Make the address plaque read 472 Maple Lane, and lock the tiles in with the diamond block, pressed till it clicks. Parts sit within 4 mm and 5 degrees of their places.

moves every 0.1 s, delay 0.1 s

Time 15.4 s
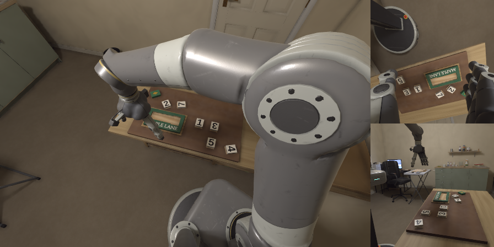C560 R456637329500600500419500559152t500408676i530590678m500590678r470590678e531530277

hold
Ri500503499r500503499
Ri500513494r500513494
Ri500521490r500521490
Ri500528482r500528482
Ri500521485r500521485
Ri500512490r500512490
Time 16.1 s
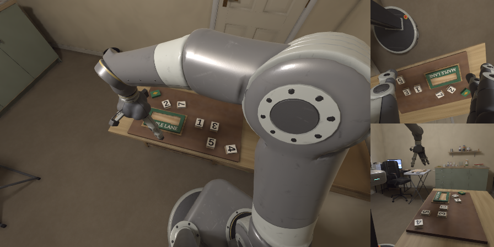C560 R456637329500600500419500559152t500407676i530614666m500590678r470614666e531530277

hold
Ri500508494r500508494
Rt500501500i500507494m500499500r500507494
R503500500500503500500t500509500m500491500
R507500500500507500500t500512500m500488500
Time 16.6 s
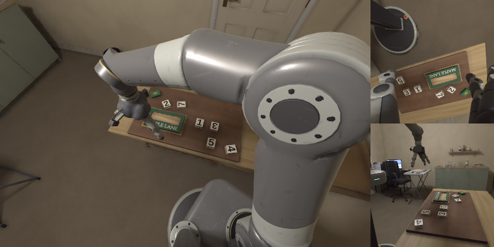C560 R457637329500600500421500561152t500409676i530624658m500588679r470624658e532530276

R514500500500514500500t500511500m500489500
R523499501500523500500t500509499m500490499
R531499502500530500500t500508499m500489499
R536499502501535500500t500507500m500489500
R538500502501538500500t500507500m500488500
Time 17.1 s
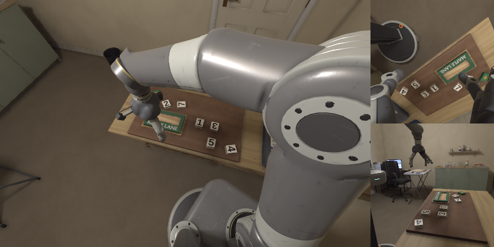C560 R470637330500600501457499590121t500425676i530624657m500569678r470624657e536526268

R538500501500539500500t500507500m500488500
R538500501500538500500t500507500m500488500
R538500501500538500500t500508500m500488500
R538500501500538500500t500508500m500488500
R538501502500538499500t500509500m500488500
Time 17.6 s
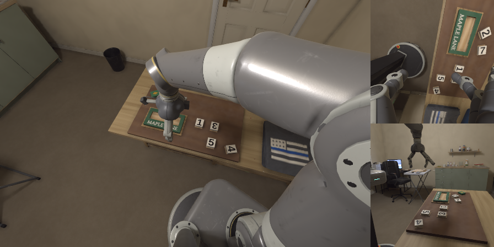C560 R492637331500600501530499595094t500434676i530624657m500552678r470624657e541522258

R538504502500538499500t500509500m500488500
R538508502501539499500t500510500m500495500
R538513501500539499500t500510500m500495500
R538518502500538499500t500510500m500497500
R538525502500538499500t500510500
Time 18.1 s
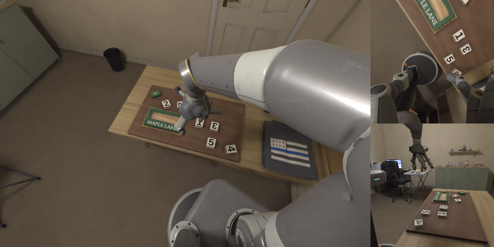C560 R513643332502600501587498549071t500447676i530624657m500541678r470624657e544521254

R538530502500538499500t500511500
R538535501501538499500t500503499m500493499
R538541502501539499500t500512498i500497502m500478495r500497502
R537546502500539499500t500503499i500500499m500497499r500500499
R538551502500538499500t500503500i500501499m500506501r500501499
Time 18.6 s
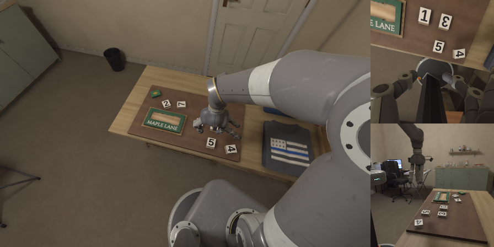C560 R534664333502600498597497476045t500459675i530622659m500527675r470622659e546524266

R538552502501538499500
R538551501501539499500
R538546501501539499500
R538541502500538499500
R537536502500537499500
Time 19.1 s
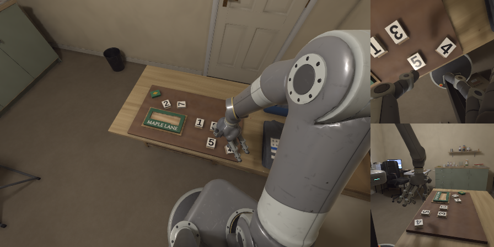C560 R555691333502600496555496417058t500458676i530625657m500539678r470625657e549535288

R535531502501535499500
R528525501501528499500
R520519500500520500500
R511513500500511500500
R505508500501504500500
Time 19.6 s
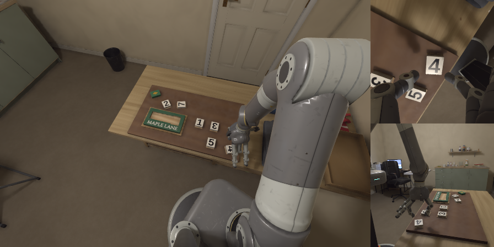C560 R568704334500600495511495401058t500458676i530625657m500539678r470625657e555544299

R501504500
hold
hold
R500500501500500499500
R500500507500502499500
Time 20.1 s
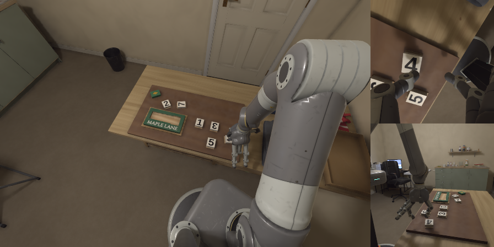C560 R569705334500600496510496401058t500458676i530625657m500539678r470625657e555545300

R500500514500505500500
R502499524500508500500
R503500531500510500500
R502504526500509500500
R501509517500506500500
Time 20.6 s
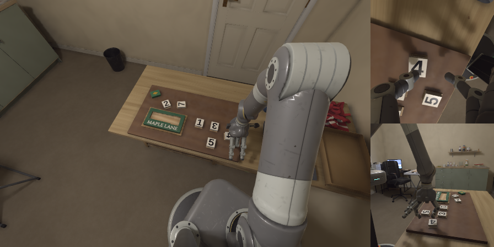C560 R570705346500600496495496400058t500458676i530625657m500539678r470625657e552550305

R501515508500503500500
R500520502t500504500m500496500
R500517500t500505500m500495500
R500511499t500499500
R500511497t500497501m500495500
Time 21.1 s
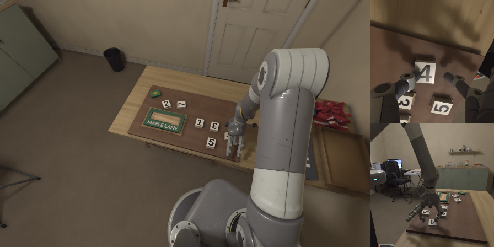C560 R570712350500600498493498400050t500462675i530625657m500535678r470625657e553555310

Rm500495500
Rm500495500
Rm500495500
Rm500495500
Rm500495500
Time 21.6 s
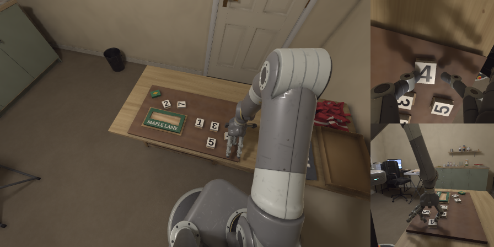C560 R570712350500600499493499400043t500462674i530625657m500528678r470625657e554554309

Rm500495500
Rm500495500
Rm500495500
Rm500495500
Rm500495500
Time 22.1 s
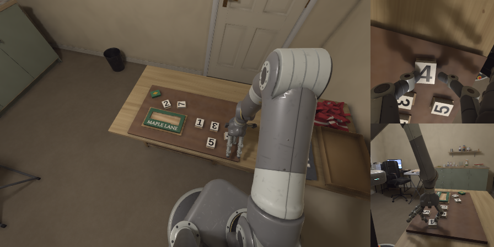C560 R570712350500600499493499400036t500462674i530625657m500521678r470625657e554554309

Rm500495500
Rm500495500
Rm500495500
Rm500495500
Rm500495500
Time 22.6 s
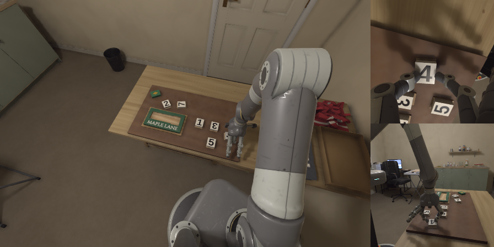C560 R570712350500600499493499400030t500462674i530625657m500515678r470625657e554554309

Rt500506502m500511500
R500506496t500498503m500530499
R500501496t500497503m500535498
R500492496t500495502m500520499
R500483498t500496501m500504500
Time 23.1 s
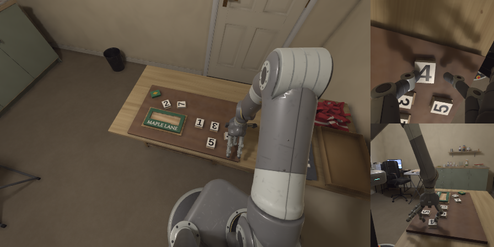C560 R570710348500600497493497400061t500459677i530625657m500544677r470625657e553553308

R500481504t500498500
R500486509499501500500t500500499m500496501
R501496512499502500500
R501504512500502500500
R501506507
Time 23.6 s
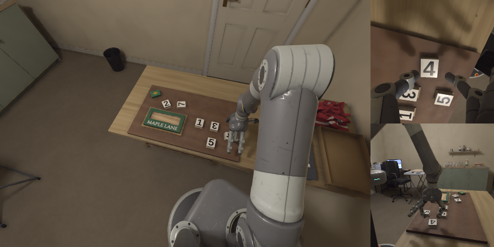C560 R570705353500600496491496401058t500459676i530625657m500540678r470625657e551552307

R501505503
R500503500500500500500
hold
hold
hold
R500503500
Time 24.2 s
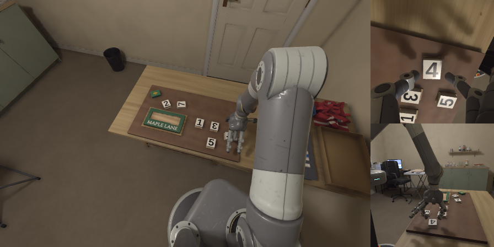C560 R570706354500600496490496401058t500459676i530625657m500539678r470625657e551553308

R500507500
R501513500
R501516500t500504500m500496500
R500514499t500505500m500495500
R500509500m500495500
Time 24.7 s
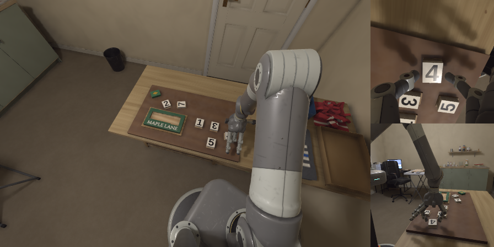C560 R570712354500600496490496401055t500460676i530625657m500538678r470625657e552558312

R500504500t500505500m500495500
Rt500505500m500495500
Rt500505500m500499500
R500500499t500502500i500499501m500495499r500499501
R500500499t500505498i500495504m500489497r500495504
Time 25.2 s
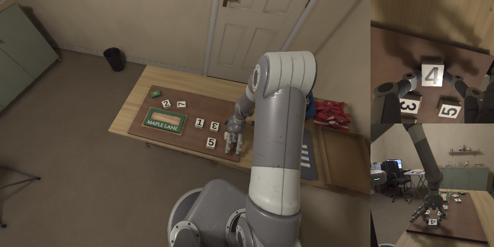C560 R571714354500600496490496401047t500465676i530625657m500535679r470625657e552558312

R500495500t500509497i500493506m500483495r500493506
R500488500i500493506r500493506
R500479500t500510498i500492506r500492506
R500473500i500492506r500492506
R500477500i500492506r500492506
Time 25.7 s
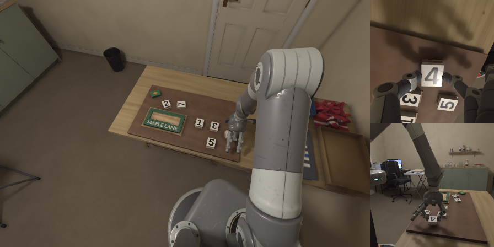C560 R570706354500600496490496401044t500465676i530614665m500533678r470614665e550553308

R500485500i500492505r500492505
R500493500i500492505r500492505
Ri500492505r500492505
Ri500492504r500492504
hold
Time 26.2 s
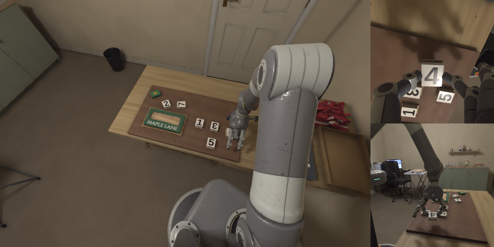C560 R570701354500600496490496401044t500465676i530603673m500533678r470603673e549550306

hold
Ri500495502r500495502 B500500506
B500500516
B500500529
R499500500 B500500540
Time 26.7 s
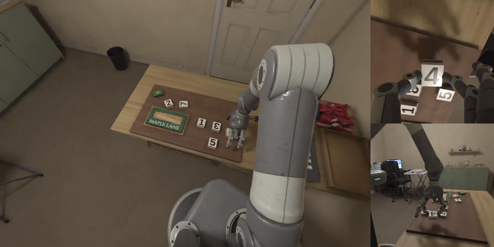C560 R570702354500600496490496401044t500465676i530596676m500533678r470596676e550550305

R499500500 B500500549
R499500500 B500500557
B500500565
B500500570
B500500574
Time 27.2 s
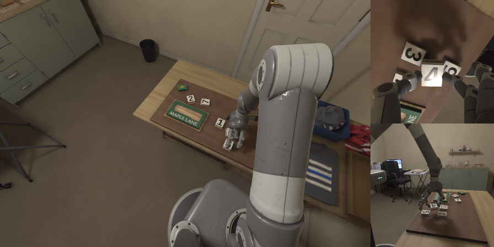C560 R570702354500600496490496401044t500465676i530595676m500533678r470595676e549550306

B500500576
R499499500 B500500577
B500500574
R500500500 B500500571
B500500566
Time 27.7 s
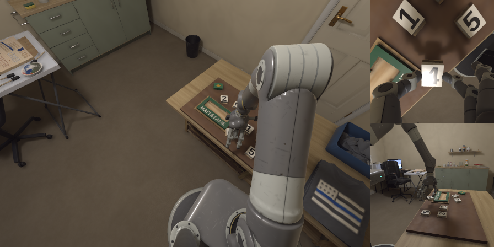C560 R570701354500600496490496401044t500465676i530595676m500533678r470595676e549550306

R501500499 B500500559
B500500551
B500500541
R501500500 B500500531
B500500520
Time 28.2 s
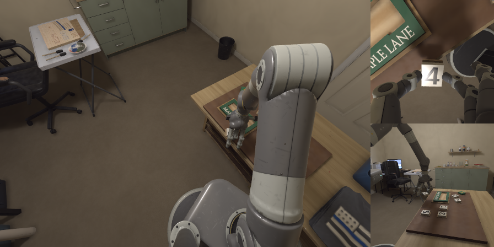C560 R570702354500600496490496401044t500465676i530595676m500533678r470595676e549550306

R501500500 B501500509
R502500500 B507500501
R502500500500500501500 B519500499
B533500499
B545500500
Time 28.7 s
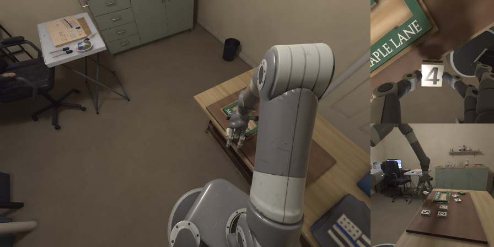C560 R571701354500600496490496401044t500465676i530595676m500533678r470595676e550550306

B554500500
B558500500
B558500500
B553500500
R499499499 B545500500
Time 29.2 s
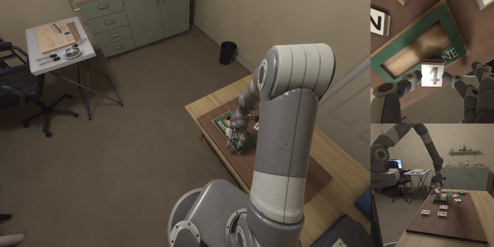C560 R570702353499600496490496401044t500465676i530595676m500533678r470595676e550550305

Re502499499 B534500500
B521500500
hold
hold
R499496499 B500500500
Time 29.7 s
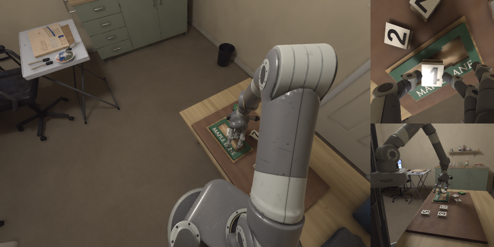C560 R570701354499600496490496401044t500465676i530595676m500533678r470595676e551550306

R501494500
R502492499500499500500
R502491496500496500500
R507494490500488501500
R514498483500480502500
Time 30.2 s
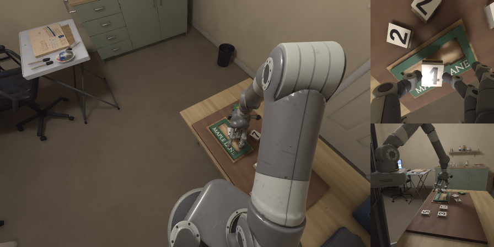C560 R572698351499600496499496400044t500465676i530595676m500533678r470595676e553547303

R520501475499472504500
R523505471499467504500
R519510476499472503500
R513514483499480502500
R506513491500490501500
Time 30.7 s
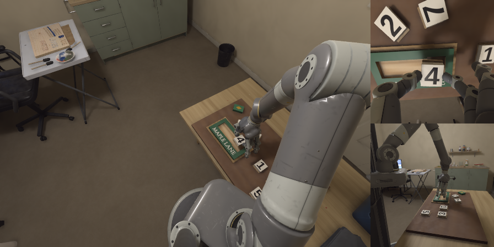C560 R582702339496600493548496412044t500465676i530595676m500533678r470595676e566546299

R502509496500497501500
R500504499
hold
R500500500500500499500
hold
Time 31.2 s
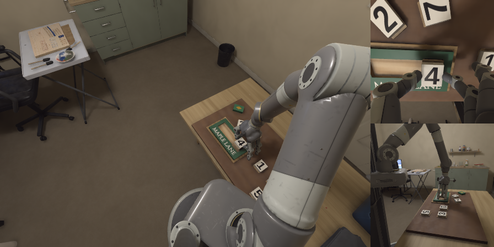C560 R582704338496600493551496414044t500465676i530595676m500533678r470595676e568548300

hold
R500500499
R499501497
R498505496
R497509496500499500500
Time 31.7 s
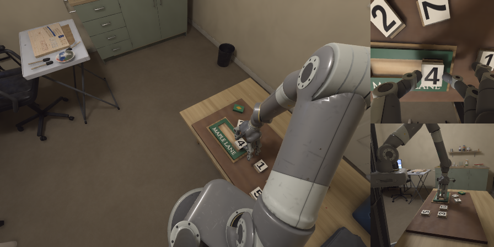C560 R582705337496600493551496414044t500465676i530595676m500533678r470595676e568548301

R498509498
R500507499
R502503501
R504501502
R502501501501500498500
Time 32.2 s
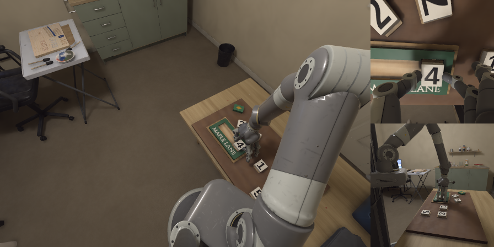C560 R582709337496600493551496414044t500465676i530595676m500533678r470595676e568550303

R500502500502500497500
R499503500503500496500
R499503499503500496500
hold
hold
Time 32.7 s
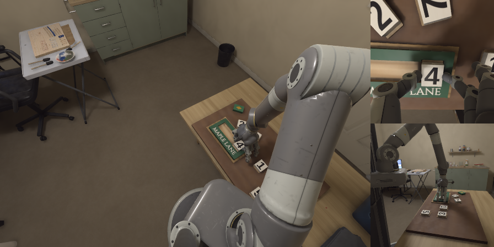C560 R582710336502600497551496414044t500465676i530595676m500533678r470595676e565550303

hold
R500501500498500499500t500508498m500489498
R499502501496500498500t500503499m500496499
R498502501496500497500t500499500m500501500
R498502500497500498500t500498500m500502500
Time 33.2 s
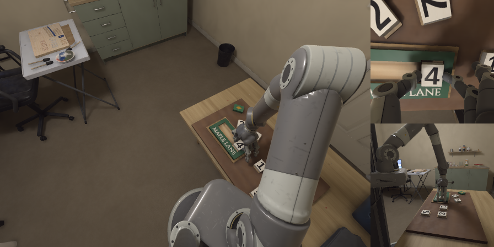C560 R581710336505600493551491414046t500464676i530595676m500534678r470595676e560551305

R499499499502500501500t500496500m500503500
R500497499508500505500t500495500m500504500
R499495499512500508500t500495500i500514493m500504500r500514493
R498494501513500508500i500520489r500520489
R494495509509500506500t500498500i500522486r500522486
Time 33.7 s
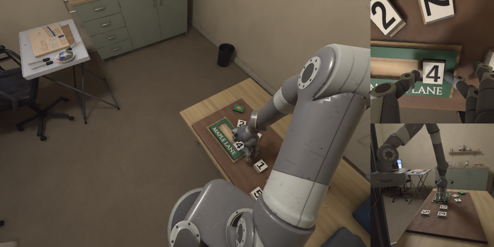C560 R580709337496600507551508414056t500459676i530606671m500538678r470606671e573548299

R490498517505500503500i500515489r500515489
R485500525i500511491r500511491
R482500529i500507494r500507494
R481500530
R481500531i500502498r500502498
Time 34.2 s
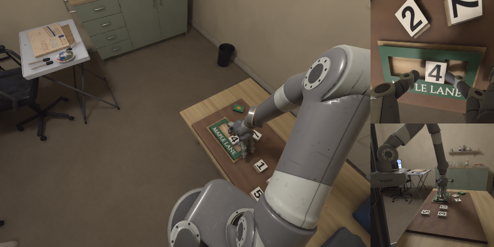C560 R572708350494599511551513415057t500459676i530623658m500539678r470623658e570550302

R481500532
R481500531i500501499r500501499
R483500528
R486500524
R489500517
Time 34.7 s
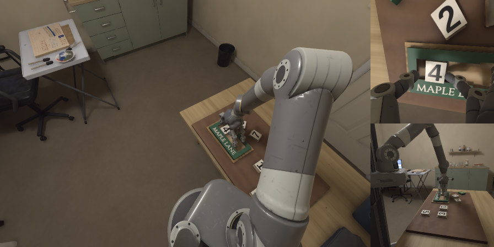C560 R563709367494599511551513415057t500459676i530624657m500539678r470624657e560555309

R494499511
R497500505
hold
hold
hold
hold
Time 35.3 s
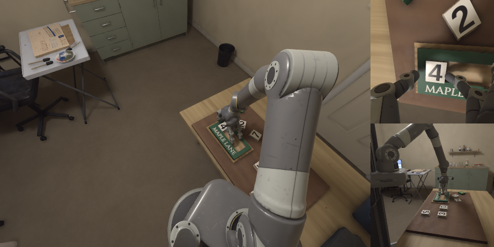C560 R561708370494599511551513415058t500459676i530624657m500540678r470624657e558556310

hold
R501496498
R503492497500499500500
R507490496499495500500
R513489495499489500500
R522492495499479499500
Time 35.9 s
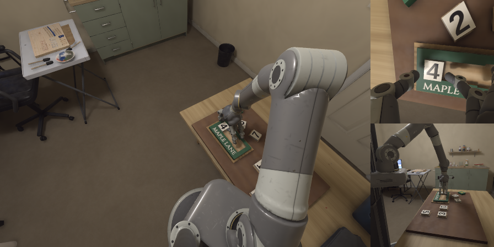C560 R564704368493599510558512419058t500459676i530624657m500539678r470624657e561553307

R530497493498469498500
R537500492497461497500
R542500492497456497500
R544500491498455497500
R544499491499454496500
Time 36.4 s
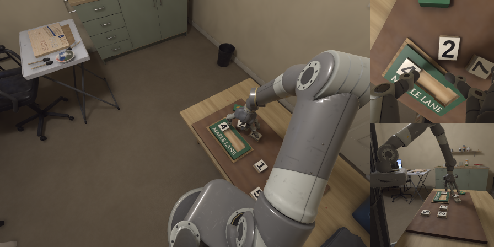C560 R585704363495600501598505480058t500459676i530624657m500539678r470624657e577555304

R543500490500454496500e531504489
R543500490501455496500e532503486
R541500491502458496500e529503486
R537501492502461496500
R528504493501470497500
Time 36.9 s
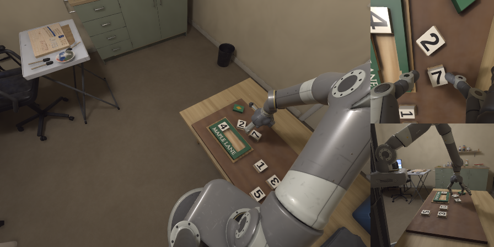C560 R607704358502600502580497560058t500459676i530624657m500539678r470624657e594557297

R519506496501480499500
R510507498501490499500
R503505499
R499502500500500500500
hold
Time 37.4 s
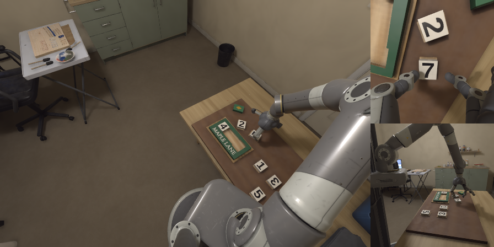C560 R613707357503600503567496574058t500459676i530624657m500539678r470624657e598559296

hold
R499503497
R498507494
R497513492
R497516492t500504500m500496500
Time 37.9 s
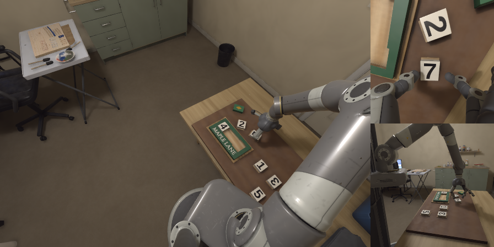C560 R612710355503600503567496574058t500459676i530624657m500539678r470624657e598560296

R499514496t500505500m500495500
R500509499m500495500
R500504500t500505500m500495500
Rt500505500m500501500
Rt500505500
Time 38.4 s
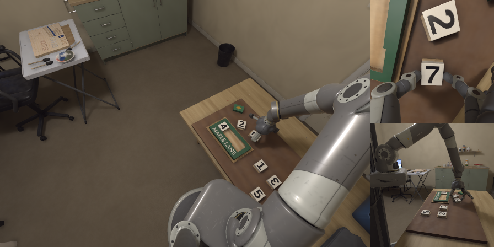C560 R612714354503600503567496574047t500464676i530624657m500535678r470624657e599563298

Rt500502500i500499501m500494499r500499501
Rt500504499i500496504m500486497r500496504
R500496500t500507498i500493506m500481496r500493506
R500490500i500492506m500484496r500492506
R499482499500501500500t500511497i500492506m500485496r500492506
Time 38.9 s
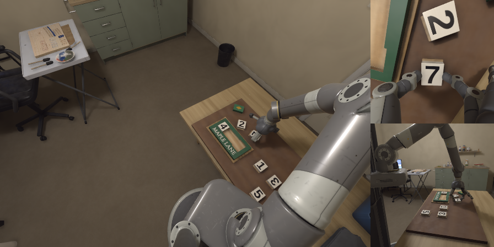C560 R612713354503600503567496574045t500464676i530620661m500532678r470620661e598562298

R498477498500504500500i500492506r500492506
R493480496499513499500i500492505r500492505
R487486493499523499500i500492505r500492505
R479492489499534500500i500492505r500492505
R475497485498543500500i500492505r500492505
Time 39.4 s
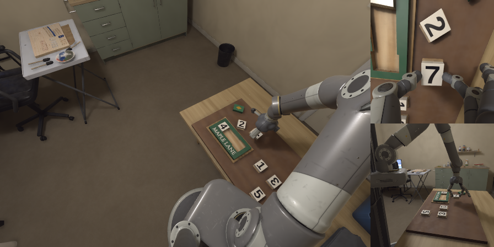C560 R606703350504600501588496547044t500465676i530607669m500532678r470607669e589552296

R472500484498549499500i500492504r500492504e468492509
R471500484498551499500i500491504r500491504e469493508
R471500483498551501500i500492504r500492504
R472500484498550501500
R473501484498547501500
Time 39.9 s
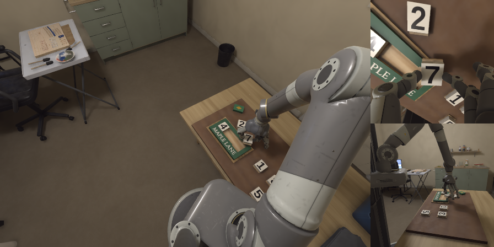C560 R590703341501600494589496454044t500465676i530596676m500532678r470596676e572548300

R475501486498543501500
R482501489499533501500
R488503492499522501500
R494504496499511501500
R498503499
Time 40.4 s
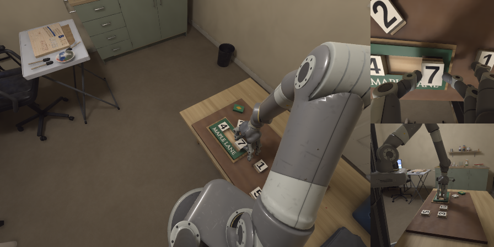C560 R581705336496600493551496414044t500465676i530594676m500532678r470594676e566547301

R500502500500500500500
hold
hold
hold
R500503500
R499506500
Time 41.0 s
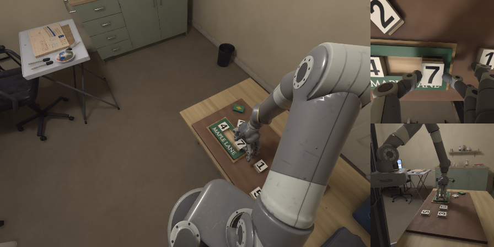C560 R581706336496600493551496414044t500465676i530594676m500532678r470594676e566548301

R500508500
R500508500501500499500
R502505501
R503502502
R502501501501500499500
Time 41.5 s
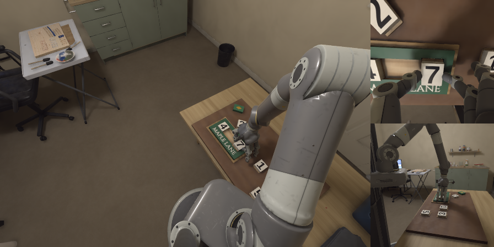C560 R581709336497600494551496414044t500465676i530594676m500532678r470594676e566550303

R501502500502500497500
R500503500503500496500
R500503500502500496500
hold
R501501500501500499500
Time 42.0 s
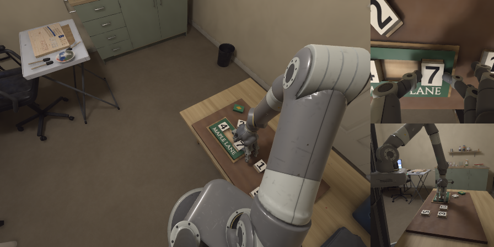C560 R581710336502600497551496414044t500465676i530594676m500533678r470594676e563550304

R501500500
hold
Rt500508498m500488497
R500501501498500499500t500503499m500496499
R499502501496500497500t500499500m500501500
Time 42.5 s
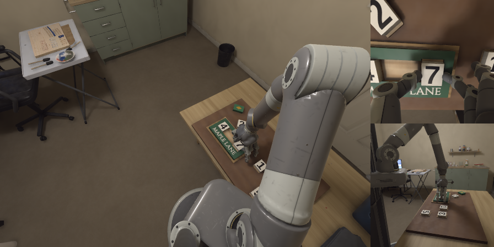C560 R581710336503600496551495414045t500465676i530594676m500533678r470594676e561550305

R499502501495500497500t500498500m500502500
R499502501496500498500t500497500m500503500
R500500500502500502500t500496500m500504500
R500497499508500505500t500495500i500515492m500504500r500514492
R500495499512500507500i500520489m500504500r500520489
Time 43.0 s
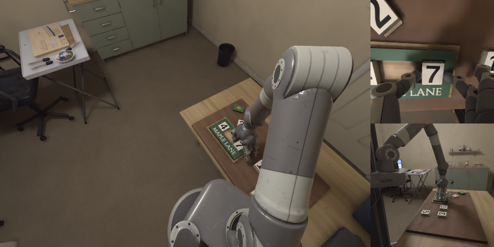C560 R581710337502600497551496414053t500461676i530596675m500538678r470596675e562550304

R500495500512500508500i500522486m500502500r500522487
R498495506510500506500i500517488r500518488
R494497512506500504500i500512491r500512491
R488499519i500508494
R485500524r500504497
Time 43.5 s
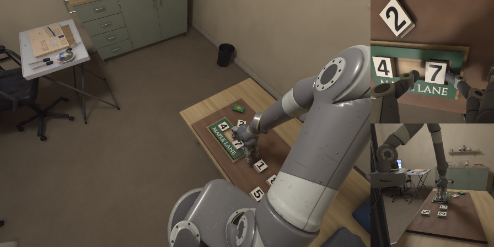C560 R578709342494599511551513415058t500459676i530623658m500539678r470623659e575548299

R484500527i500501499
R483500527
R485500525r500502498
R486500523i500502498r500502498
R490500517
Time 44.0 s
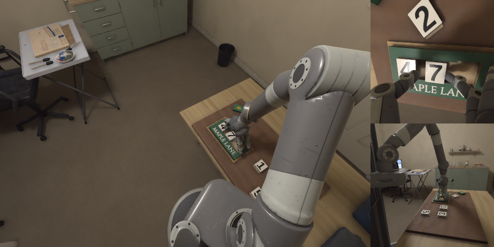C560 R569709356493599511551513415058t500459676i530622659m500539678r470623659e565552305

R494499511
R497499505r500503497
hold
hold
R501497498
R503493498
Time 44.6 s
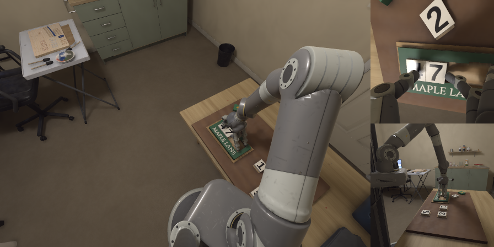C560 R568708359494599511551513415058t500459676i530622659m500540678r470622659e563552306

R507489501499496500500
R514488507498490499500
R525493517497482497500
R535498526495474495500
R542500531494470494500
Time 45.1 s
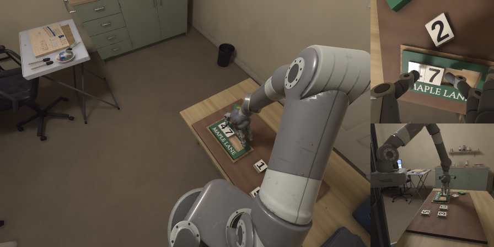C560 R576704364495600506568508427058t500458676i530622659m500540678r470622659e566554307

R542501531495469494500
R533504525497475495500
R522507517499483496500
R511507509500491497500
R504505503
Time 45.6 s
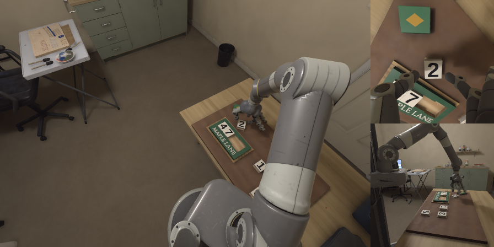C560 R594706377503600498593497464058t500458676i530622659m500540678r470622659e572565313

R500502500
R499500499500500500500
hold
R500500500
R500501500
R499503497
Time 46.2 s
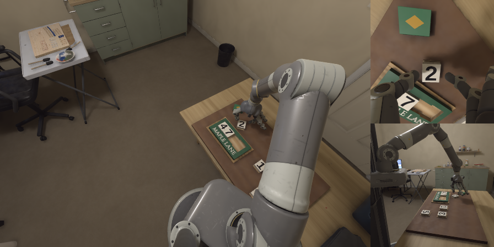C560 R594707377504600498594496466058t500458676i530622659m500540678r470622659e572565314

R497507495
R496512493
R496516494t500504500i500502498m500496500r500502498
R498513497t500505500
R499508499m500495500
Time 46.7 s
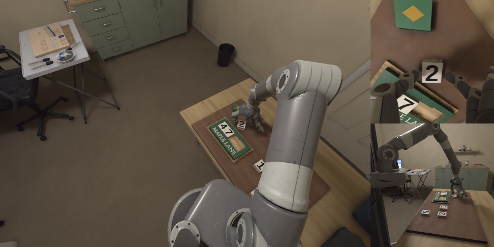C560 R593713374504600498594496466055t500460676i530622659m500538678r470622659e571568315

R500504499t500505500m500495500
Rt500505500m500495500
R500500500t500505500m500495500
Rt500502500m500497500
R500499500t500505499i500500499m500491498r500500499
R500496500t500508498i500496503m500485496r500496503
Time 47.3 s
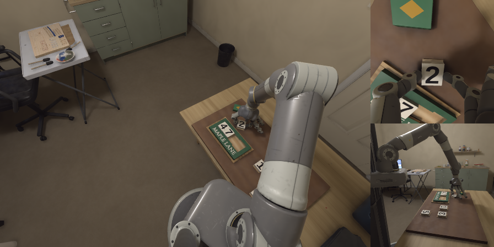C560 R593714374504600498594496465046t500464676i530621660m500534678r470621660e571568316

R500491500t500509498i500493506m500485496r500493506
R499482498500501500500t500511497i500493505m500484496r500493505
R498477495500503500500i500495503r500495503
R495479484499508500500i500496503r500496503
R492486472498514501500i500493504r500493504
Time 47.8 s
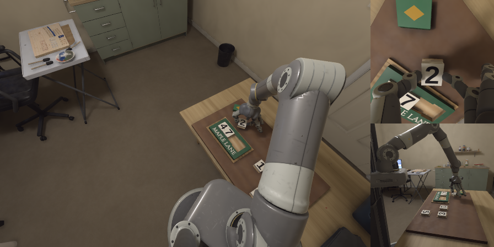C560 R592707373504600499593496463044t500465676i530611668m500533678r470611668e570563313

R488493458498522501500i500493504r500493504
R485498447498527502500i500496502r500496502
R483499444497528502500i500495502r500496502
R485500448497527502500i500495503r500495503
R488502460498521502500e500488488
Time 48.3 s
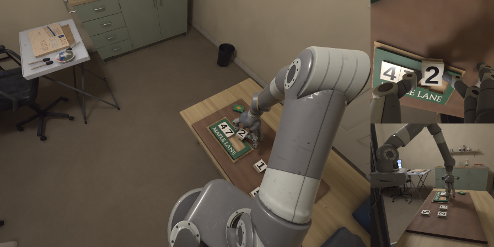C560 R584703347499600494566496425044t500465676i530603673m500533678r470603672e564549303

R492504473499514501500i500494503r500496502e503494493
R497504486499507501500i500497501
R499503495
R500502499499500500500i500498500r500499500
hold
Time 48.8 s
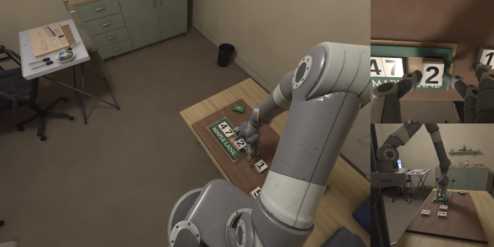C560 R581705336496600493551496414044t500465676i530597675m500533678r470598675e565547301

Ri500498501r500498501
Rr500497501
R500501500
R500504500
R499506500
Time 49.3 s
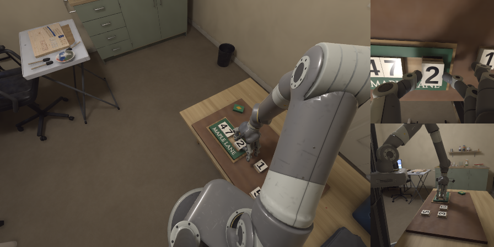C560 R581706336496600493551496414044t500465676i530595676m500533678r470594676e565548302

R500508500500499500500
R500508500
R502505501
R504501502
R503501501501500498500
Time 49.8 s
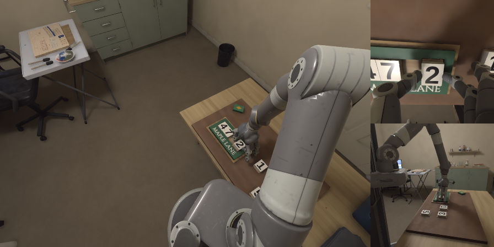C560 R582709337496600493552496415044t500465676i530595676m500533678r470594676e566550304

R500502500502500496500
R499503499503500496500
R499503499503500496500
hold
hold
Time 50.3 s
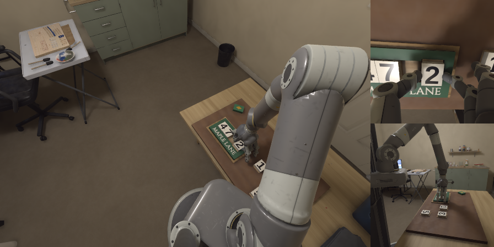C560 R581710336502600497552496414044t500465676i530595676m500533678r470594676e561550304

hold
R500501501498500499500t500505499m500492498
R499502501496500498500t500501500m500499500
R498503501496500497500t500498500m500501500
Rt500497500m500502500
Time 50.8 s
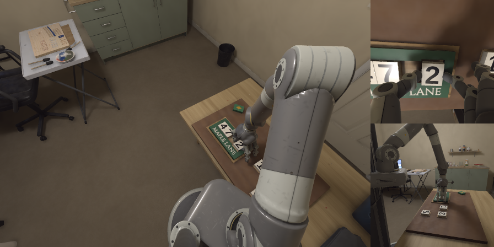C560 R581711336505600492551491415047t500464676i530595676m500534678r470594676e557552306

R499499499503500502500t500496500m500503500
R500497499508500505500t500495500i500509496m500505500r500509496
R501496500511500507500i500517491m500505500r500517491
R500495501512501508500i500519489m500503500r500520488
R497496507510501506500i500516490r500519487e533495484
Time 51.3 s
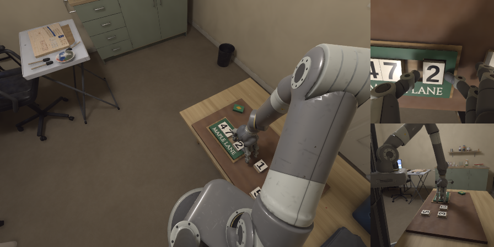C560 R580710337498600504551504414056t500460676i530606671m500539678r470605671e566549302

R492497514505500504500i500513490r500515489
R487498520502500502500i500511491r500510492
R486500523r500506495
R489500519
R492500513i500502498
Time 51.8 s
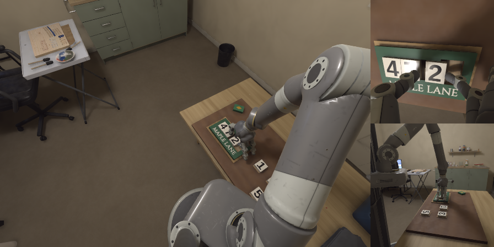C560 R575708347493599511550513415058t500459676i530623658m500540678r470624658e570549301

R496500506
hold
hold
R501497499m500498500
R502493498500499500500t500495500m500503500
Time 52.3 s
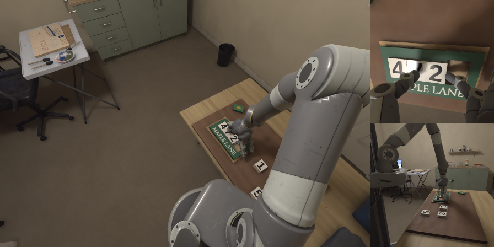C560 R574708348493599511550513415058t500459676i530624657m500540678r470624657e569549302

R504490502500498500500t500490500m500509500
R506489510500496500500
R509492524499493499500
R512496537498489498500
R515500546497486498500
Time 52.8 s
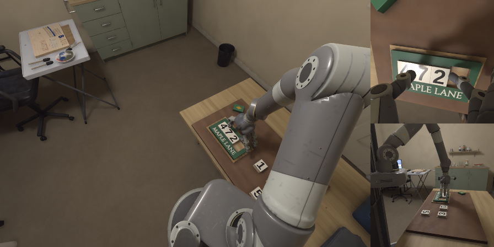C560 R578703358494599509560511421076t500450676i530624657m500549678r470624657e567550303

R517500552497485498500
R518500553498485498500
R517500553499484498500
R518500553499484497500
R518500554499484497500e508539521
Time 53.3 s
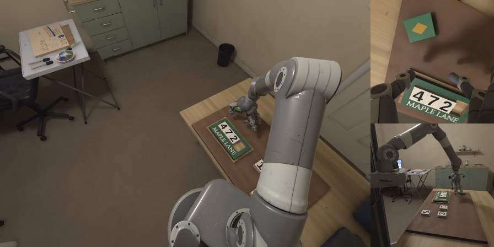C560 R588704387496600502581504442076t500449676i530624657m500549678r470624657e568568316

R516500551500485497500
R516501546500487498500
R511503536500490498500
R507506524501493498500
R504506513
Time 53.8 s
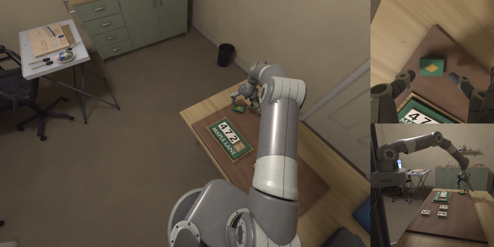C560 R595706408500600499592500462076t500449676i530624657m500549678r470624657e571590325

R502504505
R501502501501500500500
hold
hold
hold
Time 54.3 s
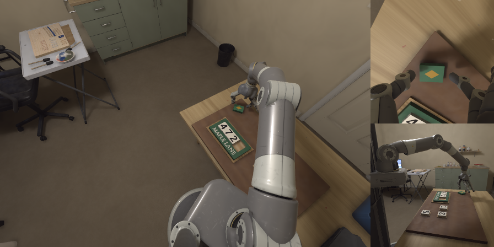C560 R595707410500600500593500463076t500449676i530624657m500549678r470624657e571592325

hold
R498503497
R496507494
R495512493
R496515493t500504500m500496500
R498514495t500505500m500495500
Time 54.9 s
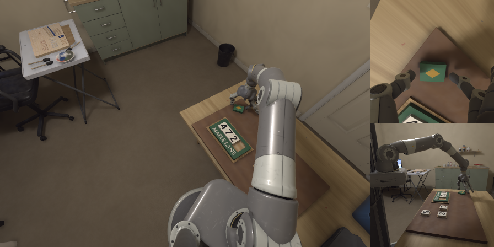C560 R594711407500600500593500462076t500449676i530624657m500549678r470624657e571591325

R500509498t500505500m500495500
R500504500t500505500m500495500
Rt500505500m500495500
Rt500505500m500495500
Rt500502500m500497500
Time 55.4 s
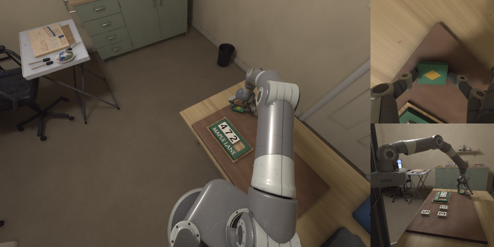C560 R593714406500600500593500462065t500455676i530624657m500543678r470624657e571593326

R500499500t500505499i500496504m500491499r500496503
R500495500t500509498i500493506m500485497r500493506
R500490499i500493506m500484497r500492506
R500482498t500511498i500492506m500483497r500492506
R500477495500498500500i500492506r500492506
R498479486500495500500i500492506r500492505
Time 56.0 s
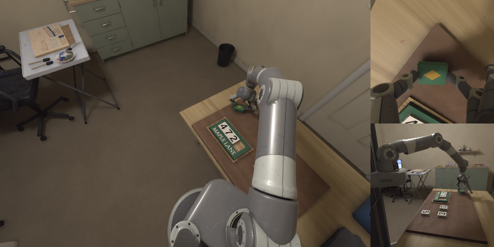C560 R593707405500600501593500464063t500456676i530615665m500542678r470614665e570586324

R496486475499491499500i500492505r500492505
R494493462499486499500i500492505r500492505
R492498452499482499500i500492505r500492505
R491499446499480499500i500492505r500492505
R491499445499480498500i500493504r500491504e503465477
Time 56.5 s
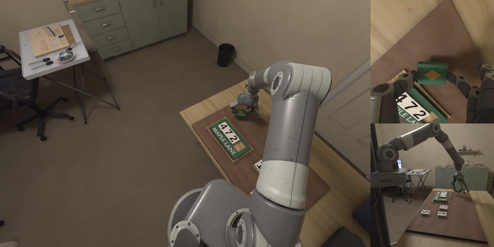C560 R590703384502600500600498491063t500456676i530603673m500542678r470602673e570566314

R490500444499480498500i500496502r500493504
R490500444499479499500
R490500444499479499500i500498501r500497501
R491500444500480499500
R492500447500482499500
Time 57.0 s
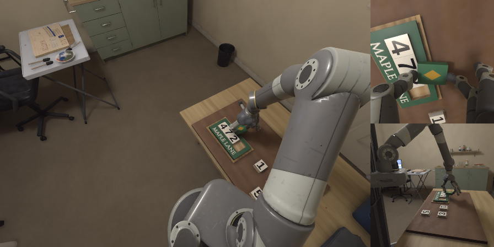C560 R584703353505600503595494531063t500456676i530598675m500542678r470594676e571549301

R492501452499483499500
R494503464499487499500
R496504476499491499500
R498504488
R499503496499499500500
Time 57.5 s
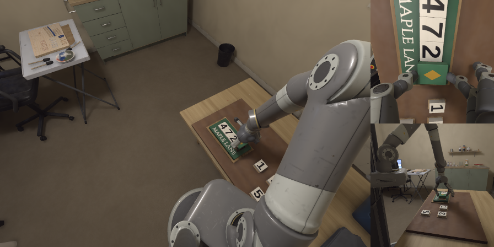C560 R581704336506600504586493551063t500456676i530598675m500542678r470594676e569544296

R500502499
hold
hold
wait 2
R501500500501500500500
R502501499
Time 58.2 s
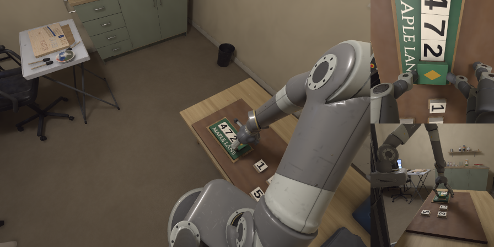C560 R581705336506600503586493551063t500456676i530598675m500542678r470594676e569545297

R503503499
R501506500500500501500
R499508501
R499506501
R500504500
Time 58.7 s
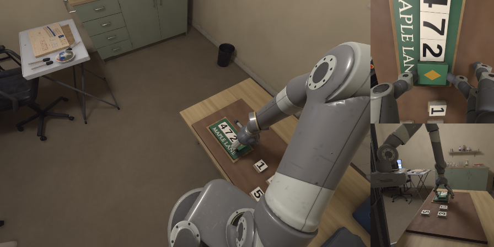C560 R582708336505600504586494551063t500456676i530598675m500542678r470594676e571547299

R498502499
R497501498
R498501498499500501500
R500502500498500503500
R501502501498500504500
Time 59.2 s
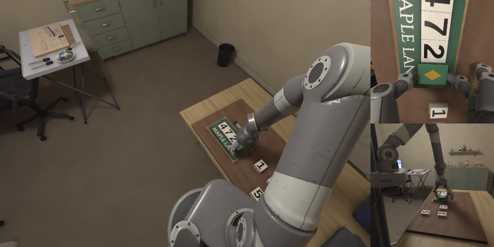C560 R581709335504600503586495551063t500457675i530598675m500542678r470594676e573548299

R501502501498500504500
R501501500499500503500
hold
hold
hold
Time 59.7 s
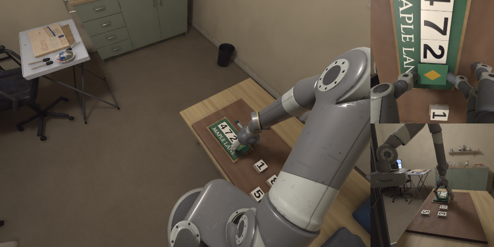C560 R581710335499600501586500551063t500456675i530598675m500542678r470594676e578549298

R501500501t500505500m500492499
Rt500499500m500499500
Rt500498500m500501500
Rt500498500m500503500
R500497500t500497500m500504500
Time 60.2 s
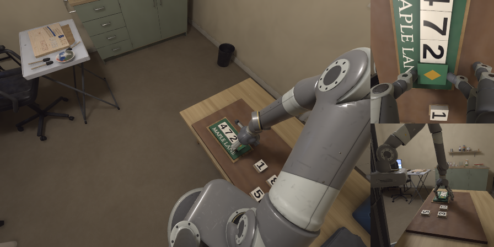C560 R582710336499600501586500551067t500454676i530598675m500544678r470594676e578549298

R500494500t500502500i500527482m500497500r500530481
R499492499499500500500t500506500i500524484m500490499r500527484
R498492499t500510499i500512492m500484498r500515492
R499495500t500506500i500509492m500495500r500510492
Rt500512500i500506495m500492501r500506495
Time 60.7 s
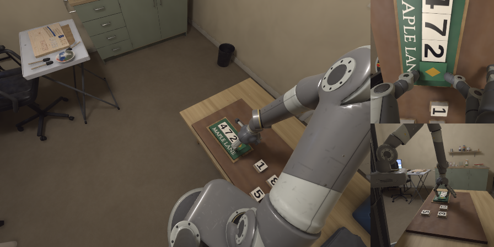C560 R581706336499600500586500551050t500460675i530617663m500533677r470618663e577547296

Rt500511500m500491501
Rt500511500
R500501500t500503500i500499501m500495499r500499500
Rt500502500i500499500m500497500r500500499
R500501500t500501500m500497499r500501500
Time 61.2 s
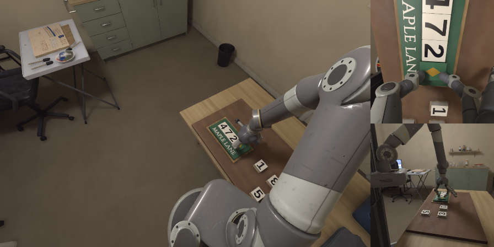C560 R581707335499600500586501551032t500471676i530624657m500526678r470623658e577547296

R500501500t500505499i500497502m500491498r500498502
Rt500501500i500502499m500499500r500501500
R500501500t500504499i500499501m500495499r500498502
R500502500t500500501i500502499m500504502r500502499
R500503500m500504501
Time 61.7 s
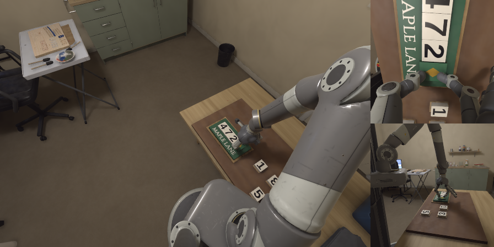C560 R581708335499600500586501551024t500474675i530623658m500520677r470623658e577547297

R500505500
R500508500
R500511500
R500514500500500499500m500504502
R501515500m500504502
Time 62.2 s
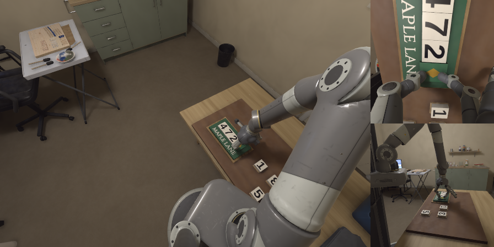C560 R581709336499600500586501551025t500474675i530625657m500523677r470624657e578549299

R501516500
hold
Rt500498502m500505503
hold
Rt500498503m500506504
Rm500507504
R500511499
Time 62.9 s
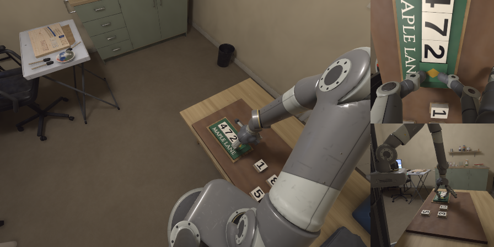C560 R581708336499600500586501551025t500474675i530625657m500522677r470624657e578549299

R500504499t500492503m500514504
R501490499t500481502m500525503
R501474499t500469501m500536501
R500459500t500476499m500525498e497474470
R500453499t500486498m500509497e496472465
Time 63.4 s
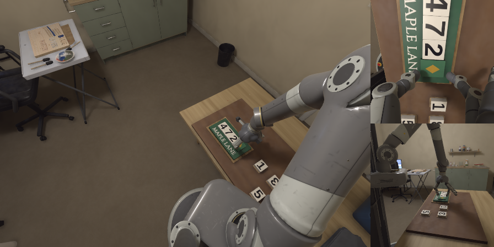C560 R581697335500600500586500551078t500451678i530625657m500553680r470624657e576541290

R501456500t500496498m500498498
R500462500t500500499
R499474500
R500485500
R500493500
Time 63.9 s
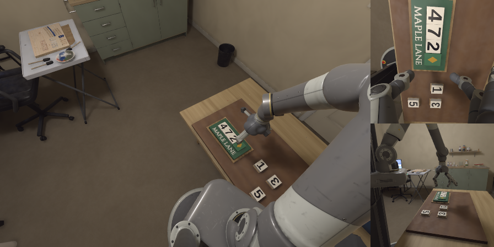C560 R581680335500600501586499551081t500447676i530625657m500551678r470624657e572532277

R500498500
hold
hold
hold
hold
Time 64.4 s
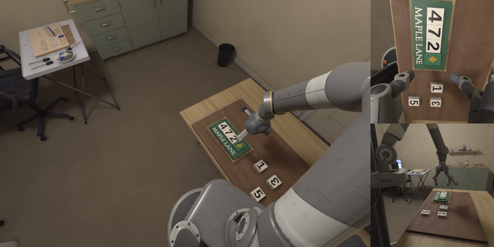C560 R581679335500600500586500551080t500447676i530625657m500551678r470624657e572531276

hold
hold
hold
hold
hold
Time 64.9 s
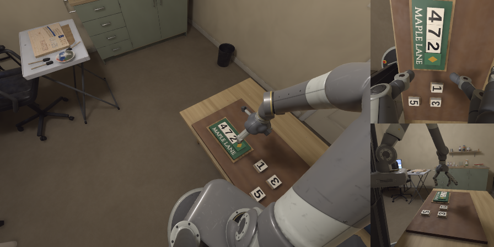C560 R581679335500600500586500551080t500447676i530625657m500551678r470624657e572531276

hold
hold
hold
hold
hold
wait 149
done
